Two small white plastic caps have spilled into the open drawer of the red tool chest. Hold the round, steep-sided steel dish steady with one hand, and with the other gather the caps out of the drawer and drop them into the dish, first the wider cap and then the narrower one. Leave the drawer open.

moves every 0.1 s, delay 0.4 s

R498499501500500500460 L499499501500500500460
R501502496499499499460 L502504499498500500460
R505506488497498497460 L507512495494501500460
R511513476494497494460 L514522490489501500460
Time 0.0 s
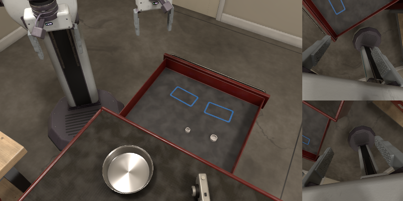C553 R434630396500600500403500476104e375559414 L503640438500600500403500476104e506556500

R516517465491495491460 L521531485485501501460
R519521459489494490460e495515483 L525535481482501501461
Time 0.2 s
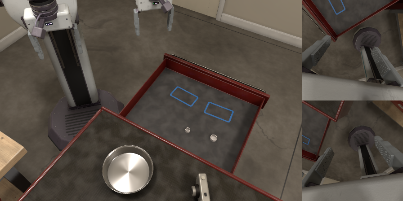C553 R434630396500600500403500476100e375559414 L504640438500600500403500476102e506556500

R521521457488494490462 L527536479481500501500
R521521456488494489500 L528536478481499501500
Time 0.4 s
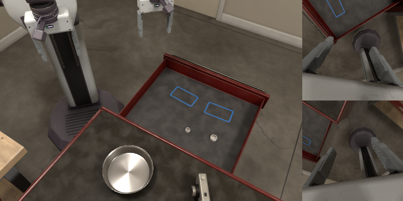C553 R435632393502600497403502474084e375560413 L505643436500600495403499477086e508558501

R521521455488493488500 L529536477481498501500
R520521454488493488500 L529535474481497501500
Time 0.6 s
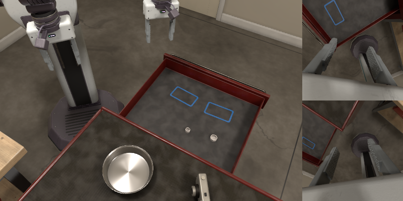C553 R439636385509599491405506470066e374563410 L510650433499599484403495477068e514565504

R520521454488494488500e497524482 L529534471482496501500e516559510
R521520455487494489500 L530533469484495501500
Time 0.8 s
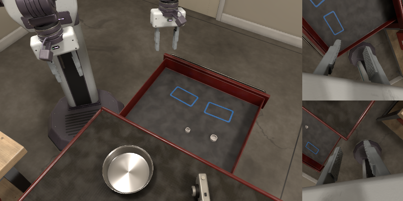C553 R443639379514598486406509467052e374566407 L515656429498597475403492478055e521576508

R521520456487493489500 L532532468487493500500
R521520456487493488500 L532530466489492499500
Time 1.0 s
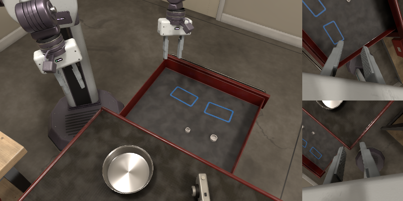C553 R449645368524594478409514460032e372570402 L522665424497591460403487478043e527590512

R521520455488493488500 L531528464492492498500
R521520455488494488500e503535485 L531527462495492497500
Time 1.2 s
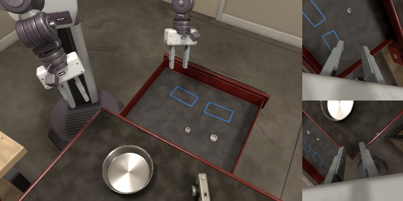C553 R453649358532590472412517455032e371575399 L528672417497586449404483478043e530602515

R521519456488494489500e505536488 L530527462499491497500
R521519457487493489500e507540489 L528526461502491496500
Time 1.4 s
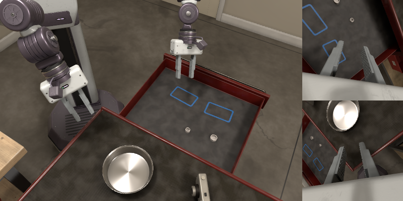C553 R456652352538587467415519451032e371580396 L533677413498582443405481476043e532609514

R520518458487493489500e510544491 L525524460505492494500
R519518459488494489500e515547495 L523522460508492493500
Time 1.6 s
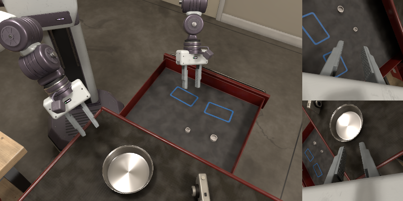C553 R462658340548579462420522444032e371587392 L541684403503578438406481471043e533619510

R517516463489494489500e519547498 L521520462509493492500
R514512471491495491500 L517515469509494493500
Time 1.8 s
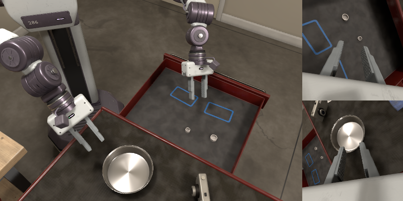C553 R465661334553574459423523441032e371594389 L546689397506578438407481467043e533634502

R510508479493496493500 L512511479508496494500
R506502490495498496500 L507504489505497496500
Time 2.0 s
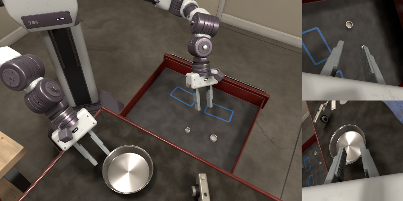C553 R471666323562565455429523434032e373602388 L553695387514580442409487460043e532643491

R501500498
R499497502 L500498501
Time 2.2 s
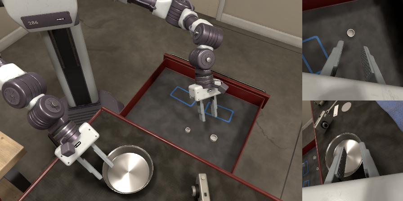C553 R475669315568557454433523430032e376610387 L557699379520583448410494456043e529647478

hold
R498499501
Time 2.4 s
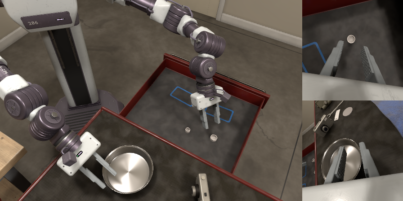C553 R477671311571553454435523427032e379617388 L559702375523585453411499454043e527647469

hold
hold
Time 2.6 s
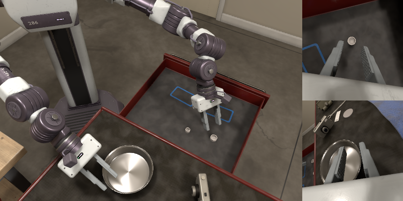C553 R477671311571552453436522427032e380618388 L560702375525585454412500453043e526647466

hold
R497498503 L498497502
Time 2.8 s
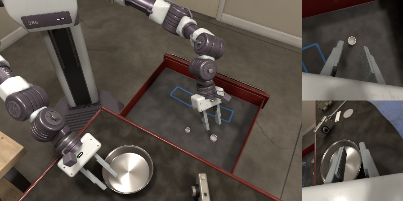C553 R477671311571552453436522427032e380619388 L560702375525585453412500453043e526647466

R496497504 L498497502
L498497502
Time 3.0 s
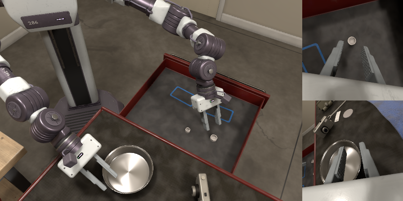C553 R477671311571552453435522427032e380619388 L560702375525585454412500453043e526647466

hold
hold
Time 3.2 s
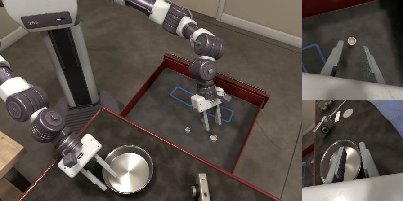C553 R477671311571552453436522427032e380619388 L560702375525585454412500453043e526647466

R500506500 L500503499
R502513499 L501507497
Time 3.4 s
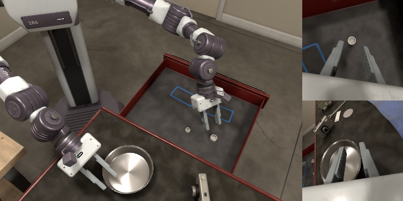C553 R477671311571552453435522427032e379618388 L560701375525585453412500453043e526647467

R503520498 L502513494
R502520498 L503517492
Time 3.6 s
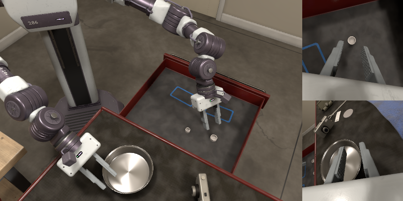C553 R477671311571552453435522427032e379618388 L559701375525585453412500453043e526647467

R501517499 L503518492
R499511500500500499468 L503516493
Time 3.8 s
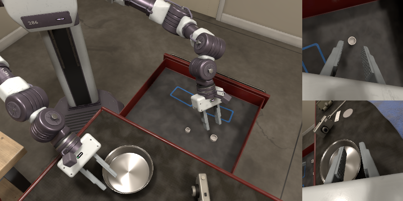C553 R477671311571552453435522427032e380619388 L560702375525585453412500453043e526647466

R499505501 L502513495
R499502502 L502510496
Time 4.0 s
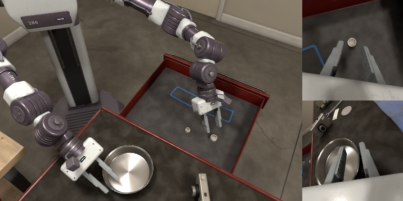C553 R478677310571552453436522427032e383623389 L561705373525585454412500453043e525648465

R499499503 L500508497
L500505498500500499477
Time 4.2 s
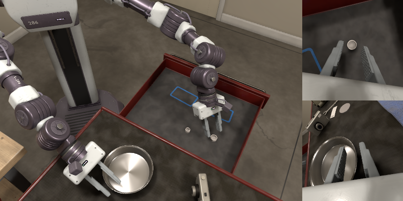C553 R479680309571552453436522427032e386627391 L562709371525585454412500453043e524649463

L500503499
L499502499
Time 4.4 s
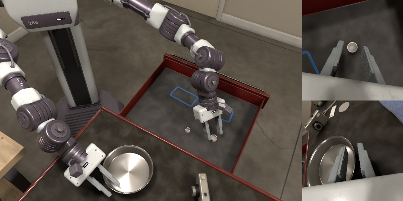C553 R479681309572552453436523427025e387630392 L562711370525585454412500453043e523650462

L499501500
hold
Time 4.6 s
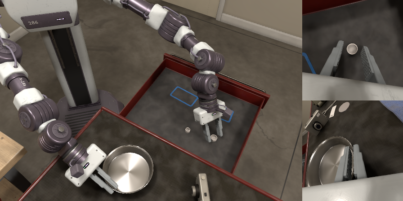C553 R480681309572552453436523427006e389631393 L563714369525585454412500453043e522651460

hold
hold
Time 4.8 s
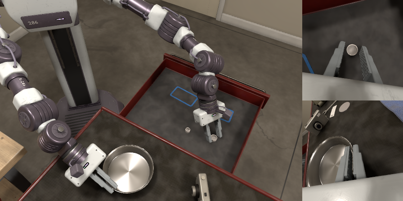C553 R479681309572551454436523426006e389631393 L563715369525585454412501453032e522651460

hold
L498488501
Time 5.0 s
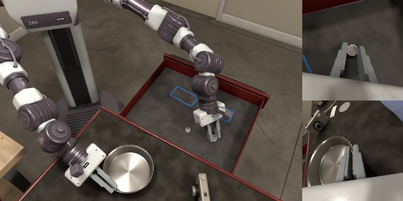C553 R480681309572551454436523426005e389631393 L563715369525585454412501453024e522651459

L497476500
L494459498499504500500
R497499503499501501500 L491449497499508500500
L486443494498512501500
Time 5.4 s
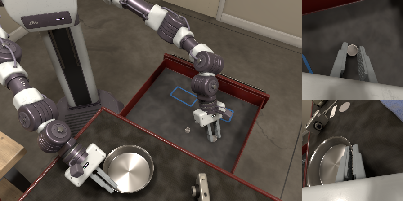C553 R479681309572551454436523427005e389631393 L563715369525585454412501453024e522651459

L481443491498514501500
L473447486499516500500
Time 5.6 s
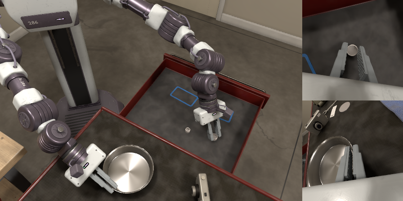C553 R480681309572551454436523426005e389631393 L563713369526585454412501453024e522650460

L466451482499517500500e496471481
L459460478498517500500e496470482
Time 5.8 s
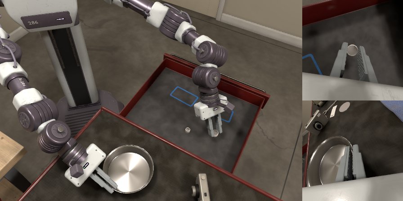C553 R480681309572551454436523426005e389631393 L562702368523584451410500457024e524646460

L454467475498516500500e494473483
L450476474498516500500e492477482
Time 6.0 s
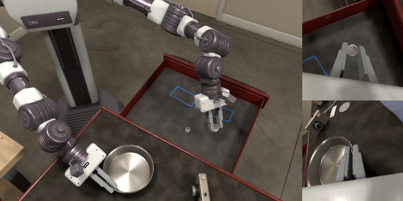C553 R479681309572551453436523427005e389631393 L558691366518584448406499466024e525641458

L447484472498516500500e490479479
L447492472498516500500e487487477
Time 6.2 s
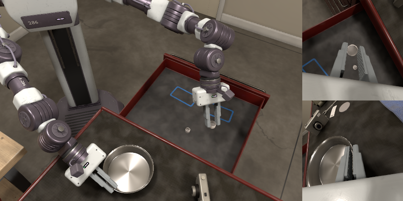C553 R479681309572551453436523427005e389631393 L552681362512583446403499477024e524636455

L446497472498516500500e484493475
L444499472498517501500e480497473
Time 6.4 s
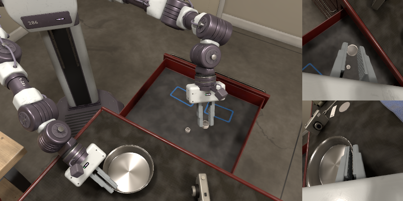C553 R479681309572551453436523427005e389631393 L544674357506582444401499488024e524630453

L445499472498516501500e476499469
L446501473498516500500e474499468
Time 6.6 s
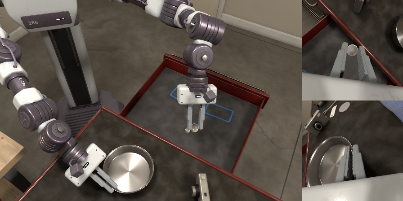C553 R479681309572551453436523427005e389631393 L533671351500582442400499499024e522626449

L445502472498515500500
L447506473498512500500
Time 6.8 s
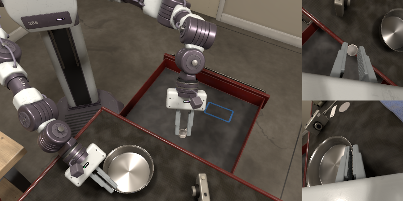C553 R479681309572551453436523427005e389631393 L523671346494581442400499510024e519625445

L451511475498508500500
L461519480
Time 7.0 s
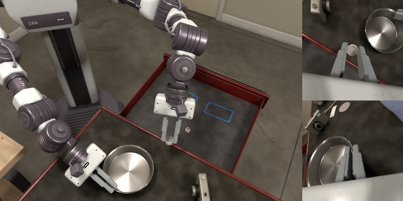C553 R479681309572551453436523427005e389631393 L515670341488580442402499519024e515624439

L471524486
L484523493500500500500
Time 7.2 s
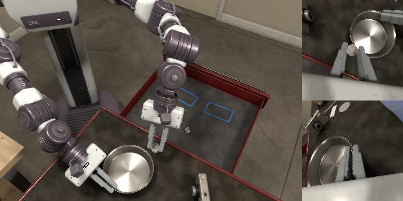C553 R480681309572552454436523427005e389631393 L502671334480580443405499532024e510624433

L491517497
L496509500
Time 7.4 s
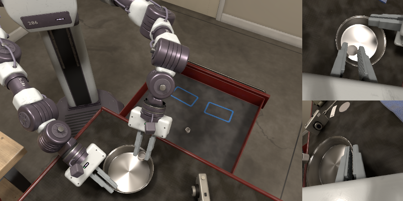C553 R479681309572551454436523427005e389631393 L494672329477579443407499537024e505624428

L498503501500500500512
hold
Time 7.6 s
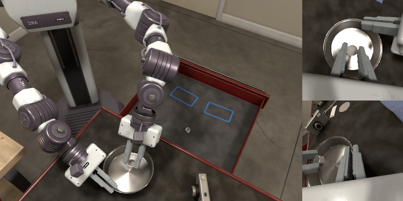C553 R479681309572551454436523427005e389631393 L486678325476579443408500539024e501627425

hold
hold
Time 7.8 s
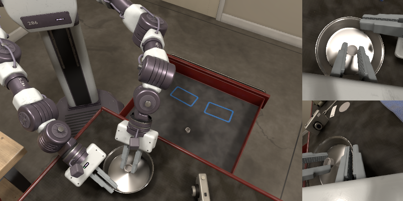C553 R480681309572551454436523427005e389631393 L484682323476579444408500539024e500629424

hold
hold
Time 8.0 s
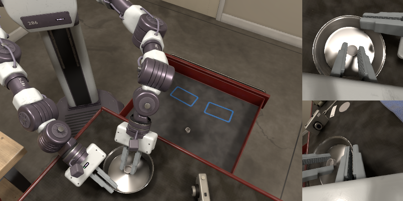C553 R480681309572552454436523427005e389631393 L484683323476579443408500539024e499630424

L498499502
L498497502
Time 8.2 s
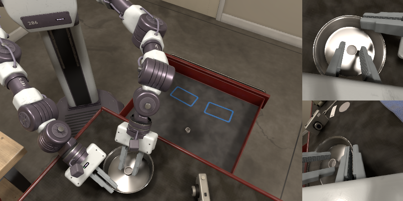C553 R480681309572552453436523427005e389631393 L484683323476579444408500539036e499630424

L500489504
L504478508
L513471519500499500500
L523471530500497500500
L532480539501492500500
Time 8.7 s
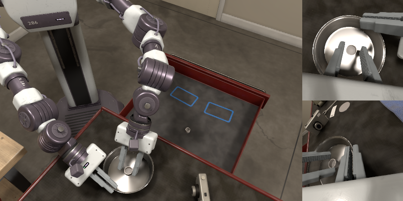C553 R480681309572551454436523427005e389631393 L484683323476579444408500539036e499630424

L537490544502487500500e534504537
L539497546502484500500e534499539
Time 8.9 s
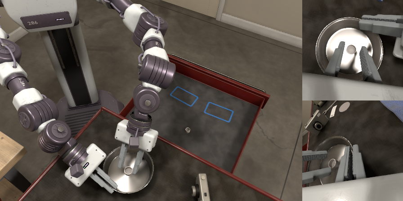C553 R480681309572551454436523427005e389631393 L484681324476579444408500539036e500628425

L539499546503484500500e531494542
L539499546503483500500e527490541
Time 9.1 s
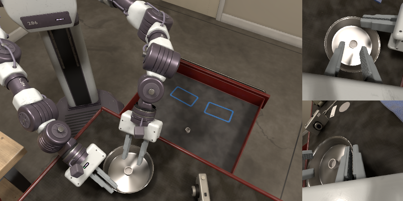C553 R480681309572551454436523426005e389631393 L487675328477579443407500538036e506627429

L538500546503483500500e523489539
L539503546503483500500e521490542
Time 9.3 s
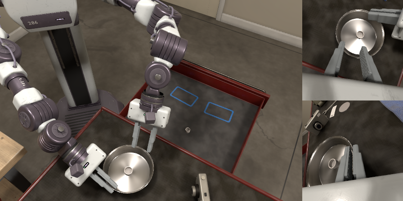C553 R480681309572551453436523427005e389631393 L496671338482579442404500529036e513628437

L538509545502484500500
L536517543502484500500
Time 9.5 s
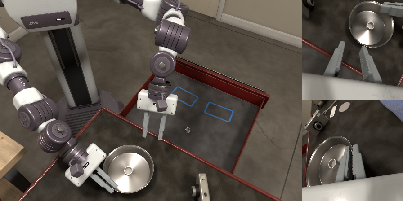C553 R480681309572552453436523427005e389631393 L502671345487580441402500521036e520626446

L534526540503483500500
L530536535503483500500
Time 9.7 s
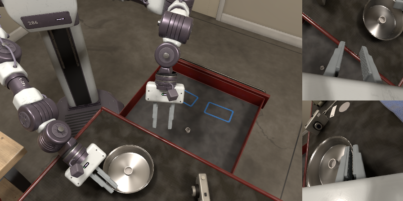C553 R480681309572552453436523427005e389631393 L512671356496581442400499506036e525624455

L524544528503484500500
L517548521502485500500
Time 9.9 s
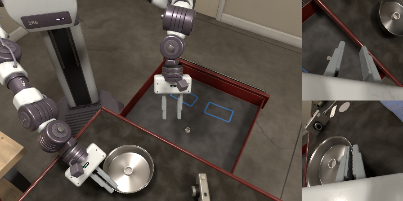C553 R479681309572551453436523427005e389631393 L520672365503582443400499494036e529623464

L511545514501487500500
L505535509501492500500
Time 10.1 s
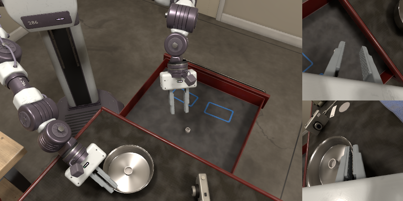C553 R479681309572551453436523427005e389631393 L526676372507583444401499486036e531625471

L502523505
L500511502
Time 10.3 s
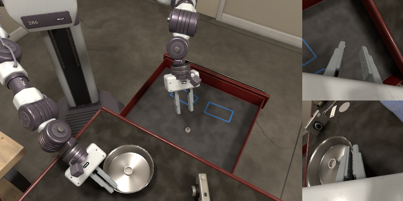C553 R479681309572551453436523427005e389631393 L533686379515584448404500472036e532628475

L499504501
hold
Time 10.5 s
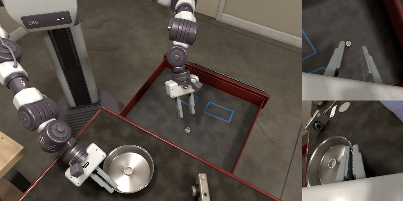C553 R479681309572551453436523427005e389631393 L535696382520585450407500462036e532631477

hold
hold
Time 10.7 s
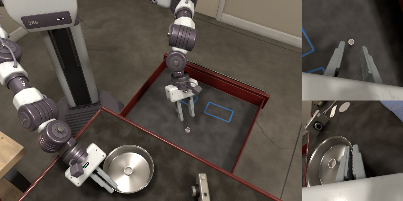C553 R479681309572551453436523427005e389631393 L536700383521585451408500460036e532633477

hold
L499499500
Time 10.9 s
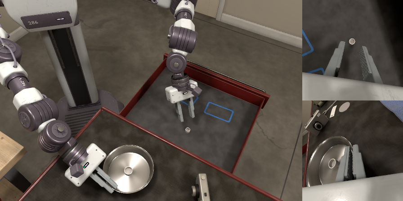C553 R479681309572551453436523427005e389631393 L536702383521585451408500460036e532634477

hold
hold
L498499500
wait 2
L501507497
L503516493
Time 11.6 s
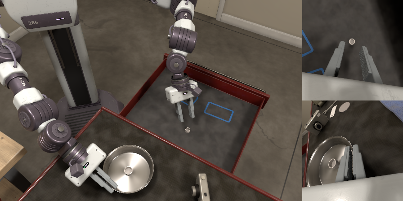C553 R479681309572551453436523427005e389631393 L536702383521585451408500460036e532634477

L504524490
L504524489
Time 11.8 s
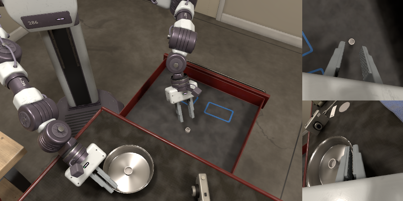C553 R479681309572551453436523427005e389631393 L536703383521585451408500460036e532634477

L502520491
L502514494500499499477
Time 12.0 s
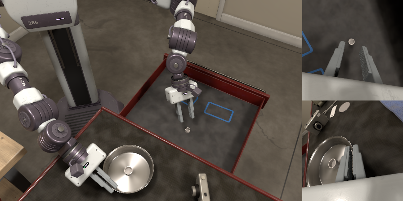C553 R479681309572551453436523427005e389631393 L536703383521585451408500460036e532634477

L501508497
L500504498499500500500
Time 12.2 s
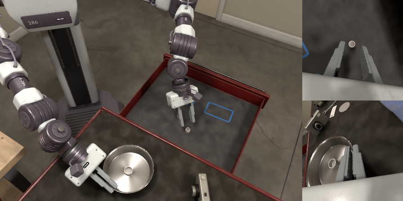C553 R479681309572551453436523427005e389631393 L537708380521585452408500460036e531636475

hold
hold
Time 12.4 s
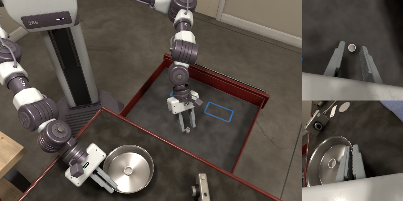C553 R480681309572551453436523427005e389631393 L538713378521585452408500460036e530639473

hold
L498487500
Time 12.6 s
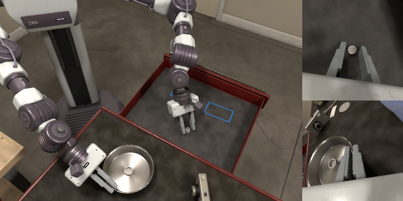C553 R480681309572551453436523427005e389631393 L539715377522585452409500459027e530640472

L497474499500501500500
L495456497499505500500
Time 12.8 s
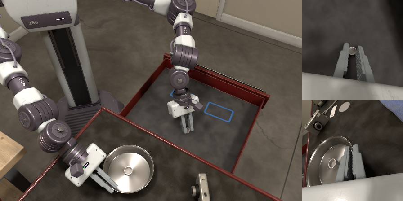C553 R480681309572551453436523427005e389631393 L539716377521585451408500460017e530640472

L493447495499511500500
L489441491498515500500
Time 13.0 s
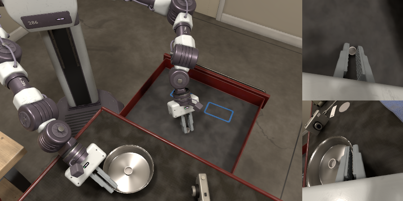C553 R479681309572551453436523427005e389631393 L539716377521585451408500460017e530640472

L484441487498517500500e500477490
L477446482498518500500
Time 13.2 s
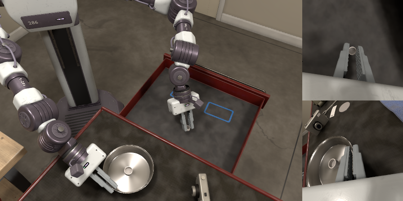C553 R480681309572551453436523427005e389631393 L538709377520585451408500461017e530638472

L472449476498518500500
L465459469498518500500
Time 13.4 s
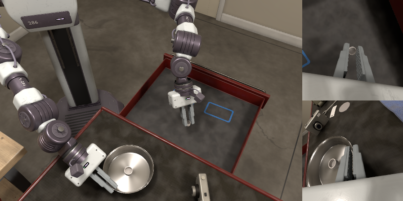C553 R480681309572551453436523427005e389631393 L537698375516584448405499469017e531635473

L459468465498518500500
R497499502 L455481462498518500500
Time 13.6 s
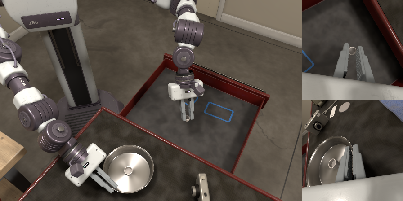C553 R479681309572551453436523427005e389631393 L534687372510583445402499480017e531630472

L453489459497518500500
L453498459497517499500
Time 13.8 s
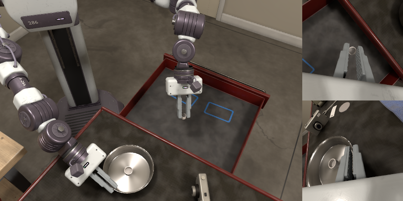C553 R479681309572551453436523427005e389631393 L528677367503582443400499493017e530626468

L452501459497517499500
L453505460497516500500
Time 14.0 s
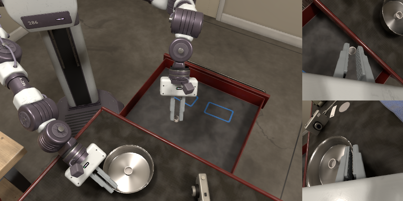C553 R479681309572551453436523427005e389631393 L522673362497582443400499502017e528624461

L456510462498513500500e468500460
L465519470499507500500e472504469
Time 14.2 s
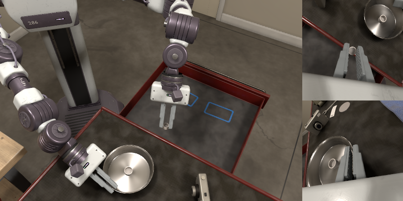C553 R480681309572552454436523426005e389631393 L513671353490581442401499515017e524623453

L474525478499503500500
L485525488
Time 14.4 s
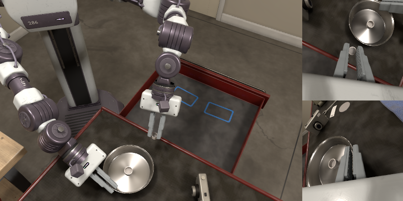C553 R480681309572552454436523427005e389631393 L501671343482580442405500530017e519623445

L493519495
L497510499
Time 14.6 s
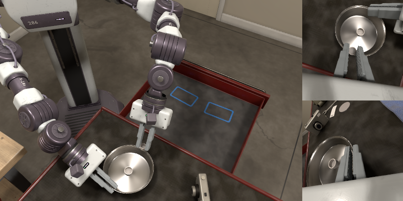C553 R480681309572552454436523426005e389631393 L493674335476579443408500538017e513623437

L499504501500500500513
hold
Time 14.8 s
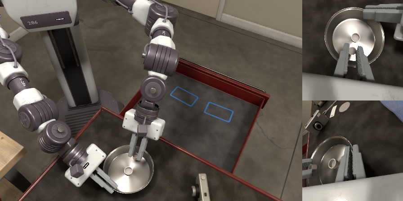C553 R480681309572551454436523426005e390631393 L488679331476579444408500539017e509625432

L499499502
hold
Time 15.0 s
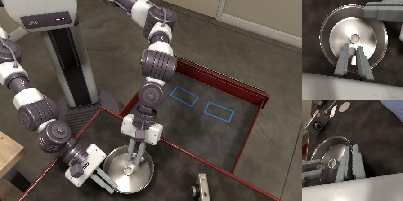C553 R480681309572552454436523426005e389631393 L488683330476579443408500539017e508627431

hold
hold
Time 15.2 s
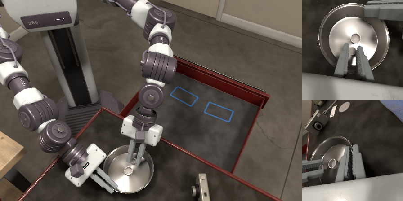C553 R480681309572552454436523426005e389631393 L488683330475579443408500539019e508628431

hold
hold
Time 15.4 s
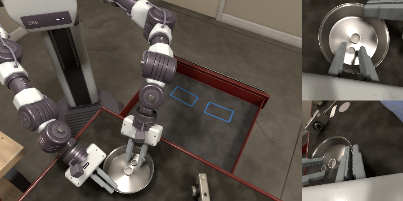C553 R480681309572552454436523427005e390631393 L488683330475579444408500539030e508628431

L499499502
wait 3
R497499503499501500526 L499492502
L499483504
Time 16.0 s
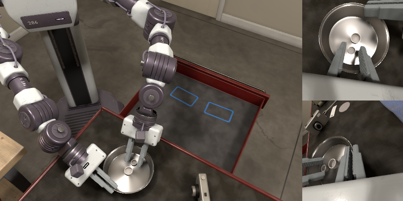C553 R480681309572552454436523427005e390631394 L488683330476579443408500539030e508628431

L501471506
R496496504 L504463508
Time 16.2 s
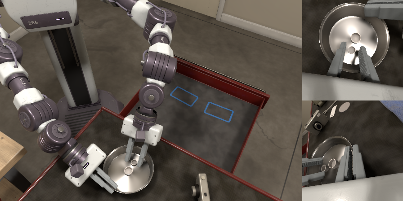C553 R480681309572552454436523427005e390631394 L488683330476579443408500539030e508628431

R494487506 L511460510
R489476508 L517460512500500500540
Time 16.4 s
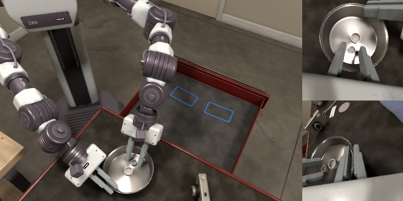C553 R480682309572551453436523427011e389631393 L488682330476579444408500539030e508627431

R481465512501500500500 L523466513
R475458517 L527470514e504477507
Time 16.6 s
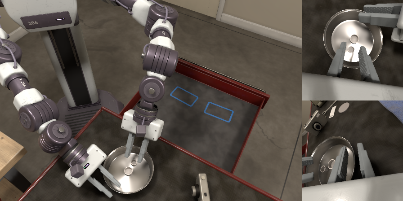C553 R480682308572551453436522427028e389631393 L489676331476579443408500539030e509625432

R470456521 L528477514e504477508
R467459524500499500528 L528479513
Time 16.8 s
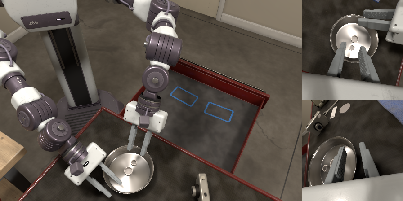C553 R479679309572551452436522427032e387629392 L491668333476579443408500539030e510621433

R472468520 L521484511
R479477514 L514490508
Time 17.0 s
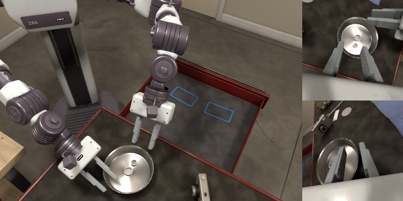C553 R477674311571551452435522427032e379621387 L495663335476579443408500539039e511616435

R489489508 L507495504
hold
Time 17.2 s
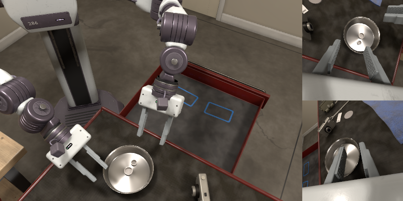C553 R471665314571551453435523427032e369612384 L501658337476579443408500539057e513612437

R499499501 L499499501
L498499502
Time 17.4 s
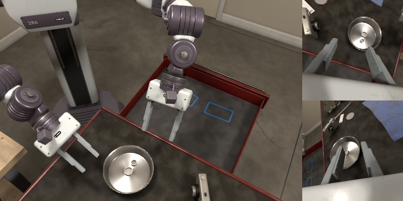C553 R464657319572551453436522427044e359605383 L507654340475579443408500539070e513609438

hold
hold
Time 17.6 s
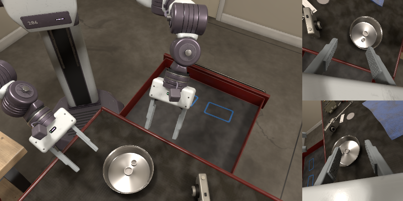C553 R462655320572551453436523427060e356603383 L508653340475579443408500539070e513608439

hold
hold
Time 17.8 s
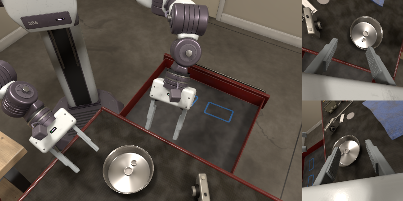C553 R462655320572552453436523427060e356603383 L508654340475579443408500539070e513608439

hold
R499500500
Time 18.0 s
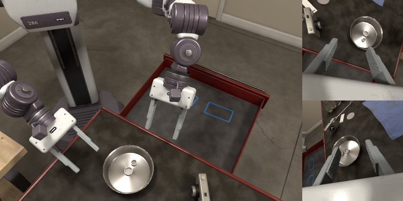C553 R462655320572552453436523427060e356603383 L508653340476579443408500539070e513608439

hold
R498499501
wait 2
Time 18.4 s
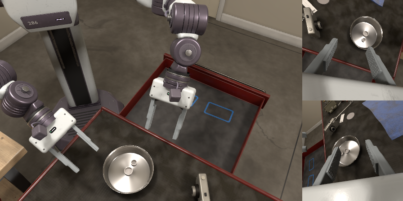C553 R462655320572552453436523427060e356603383 L508653340476579443408500539070e513608439

hold
R499499501
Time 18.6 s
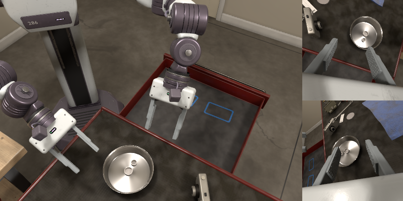C553 R462655320572552453436523427060e356603383 L508653340476579443408500539070e513608439

hold
hold
hold
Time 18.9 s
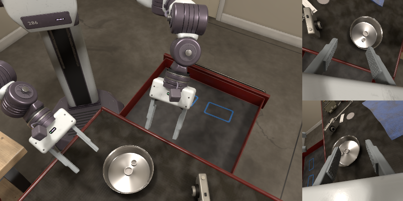C553 R462655320572552453436523427060e356603383 L508653340476579443408500539070e513608439

L497499501
hold
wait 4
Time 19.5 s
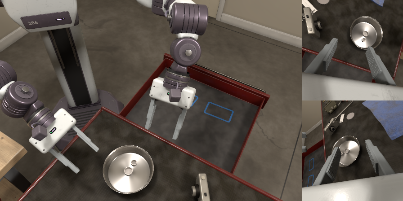C553 R462655320572552453436523427060e356603383 L508653340476579443408500539070e513608439

hold
hold
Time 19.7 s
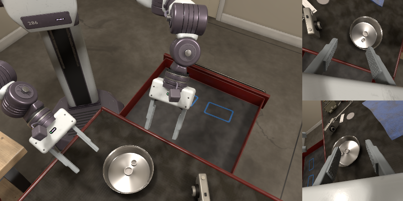C553 R462655320572552453436523427060e356603383 L508653340476579443408500539070e513608439

hold
hold
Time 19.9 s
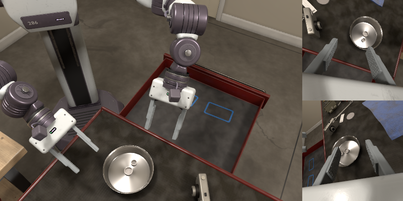C553 R462655320572552453436523427060e356603383 L508653340476579443408500539070e513608439

hold
hold
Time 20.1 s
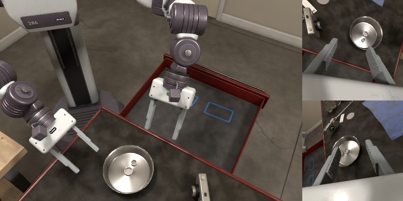C553 R462655320572552453436523427060e356603383 L508653340476579443408500539070e513608439

done
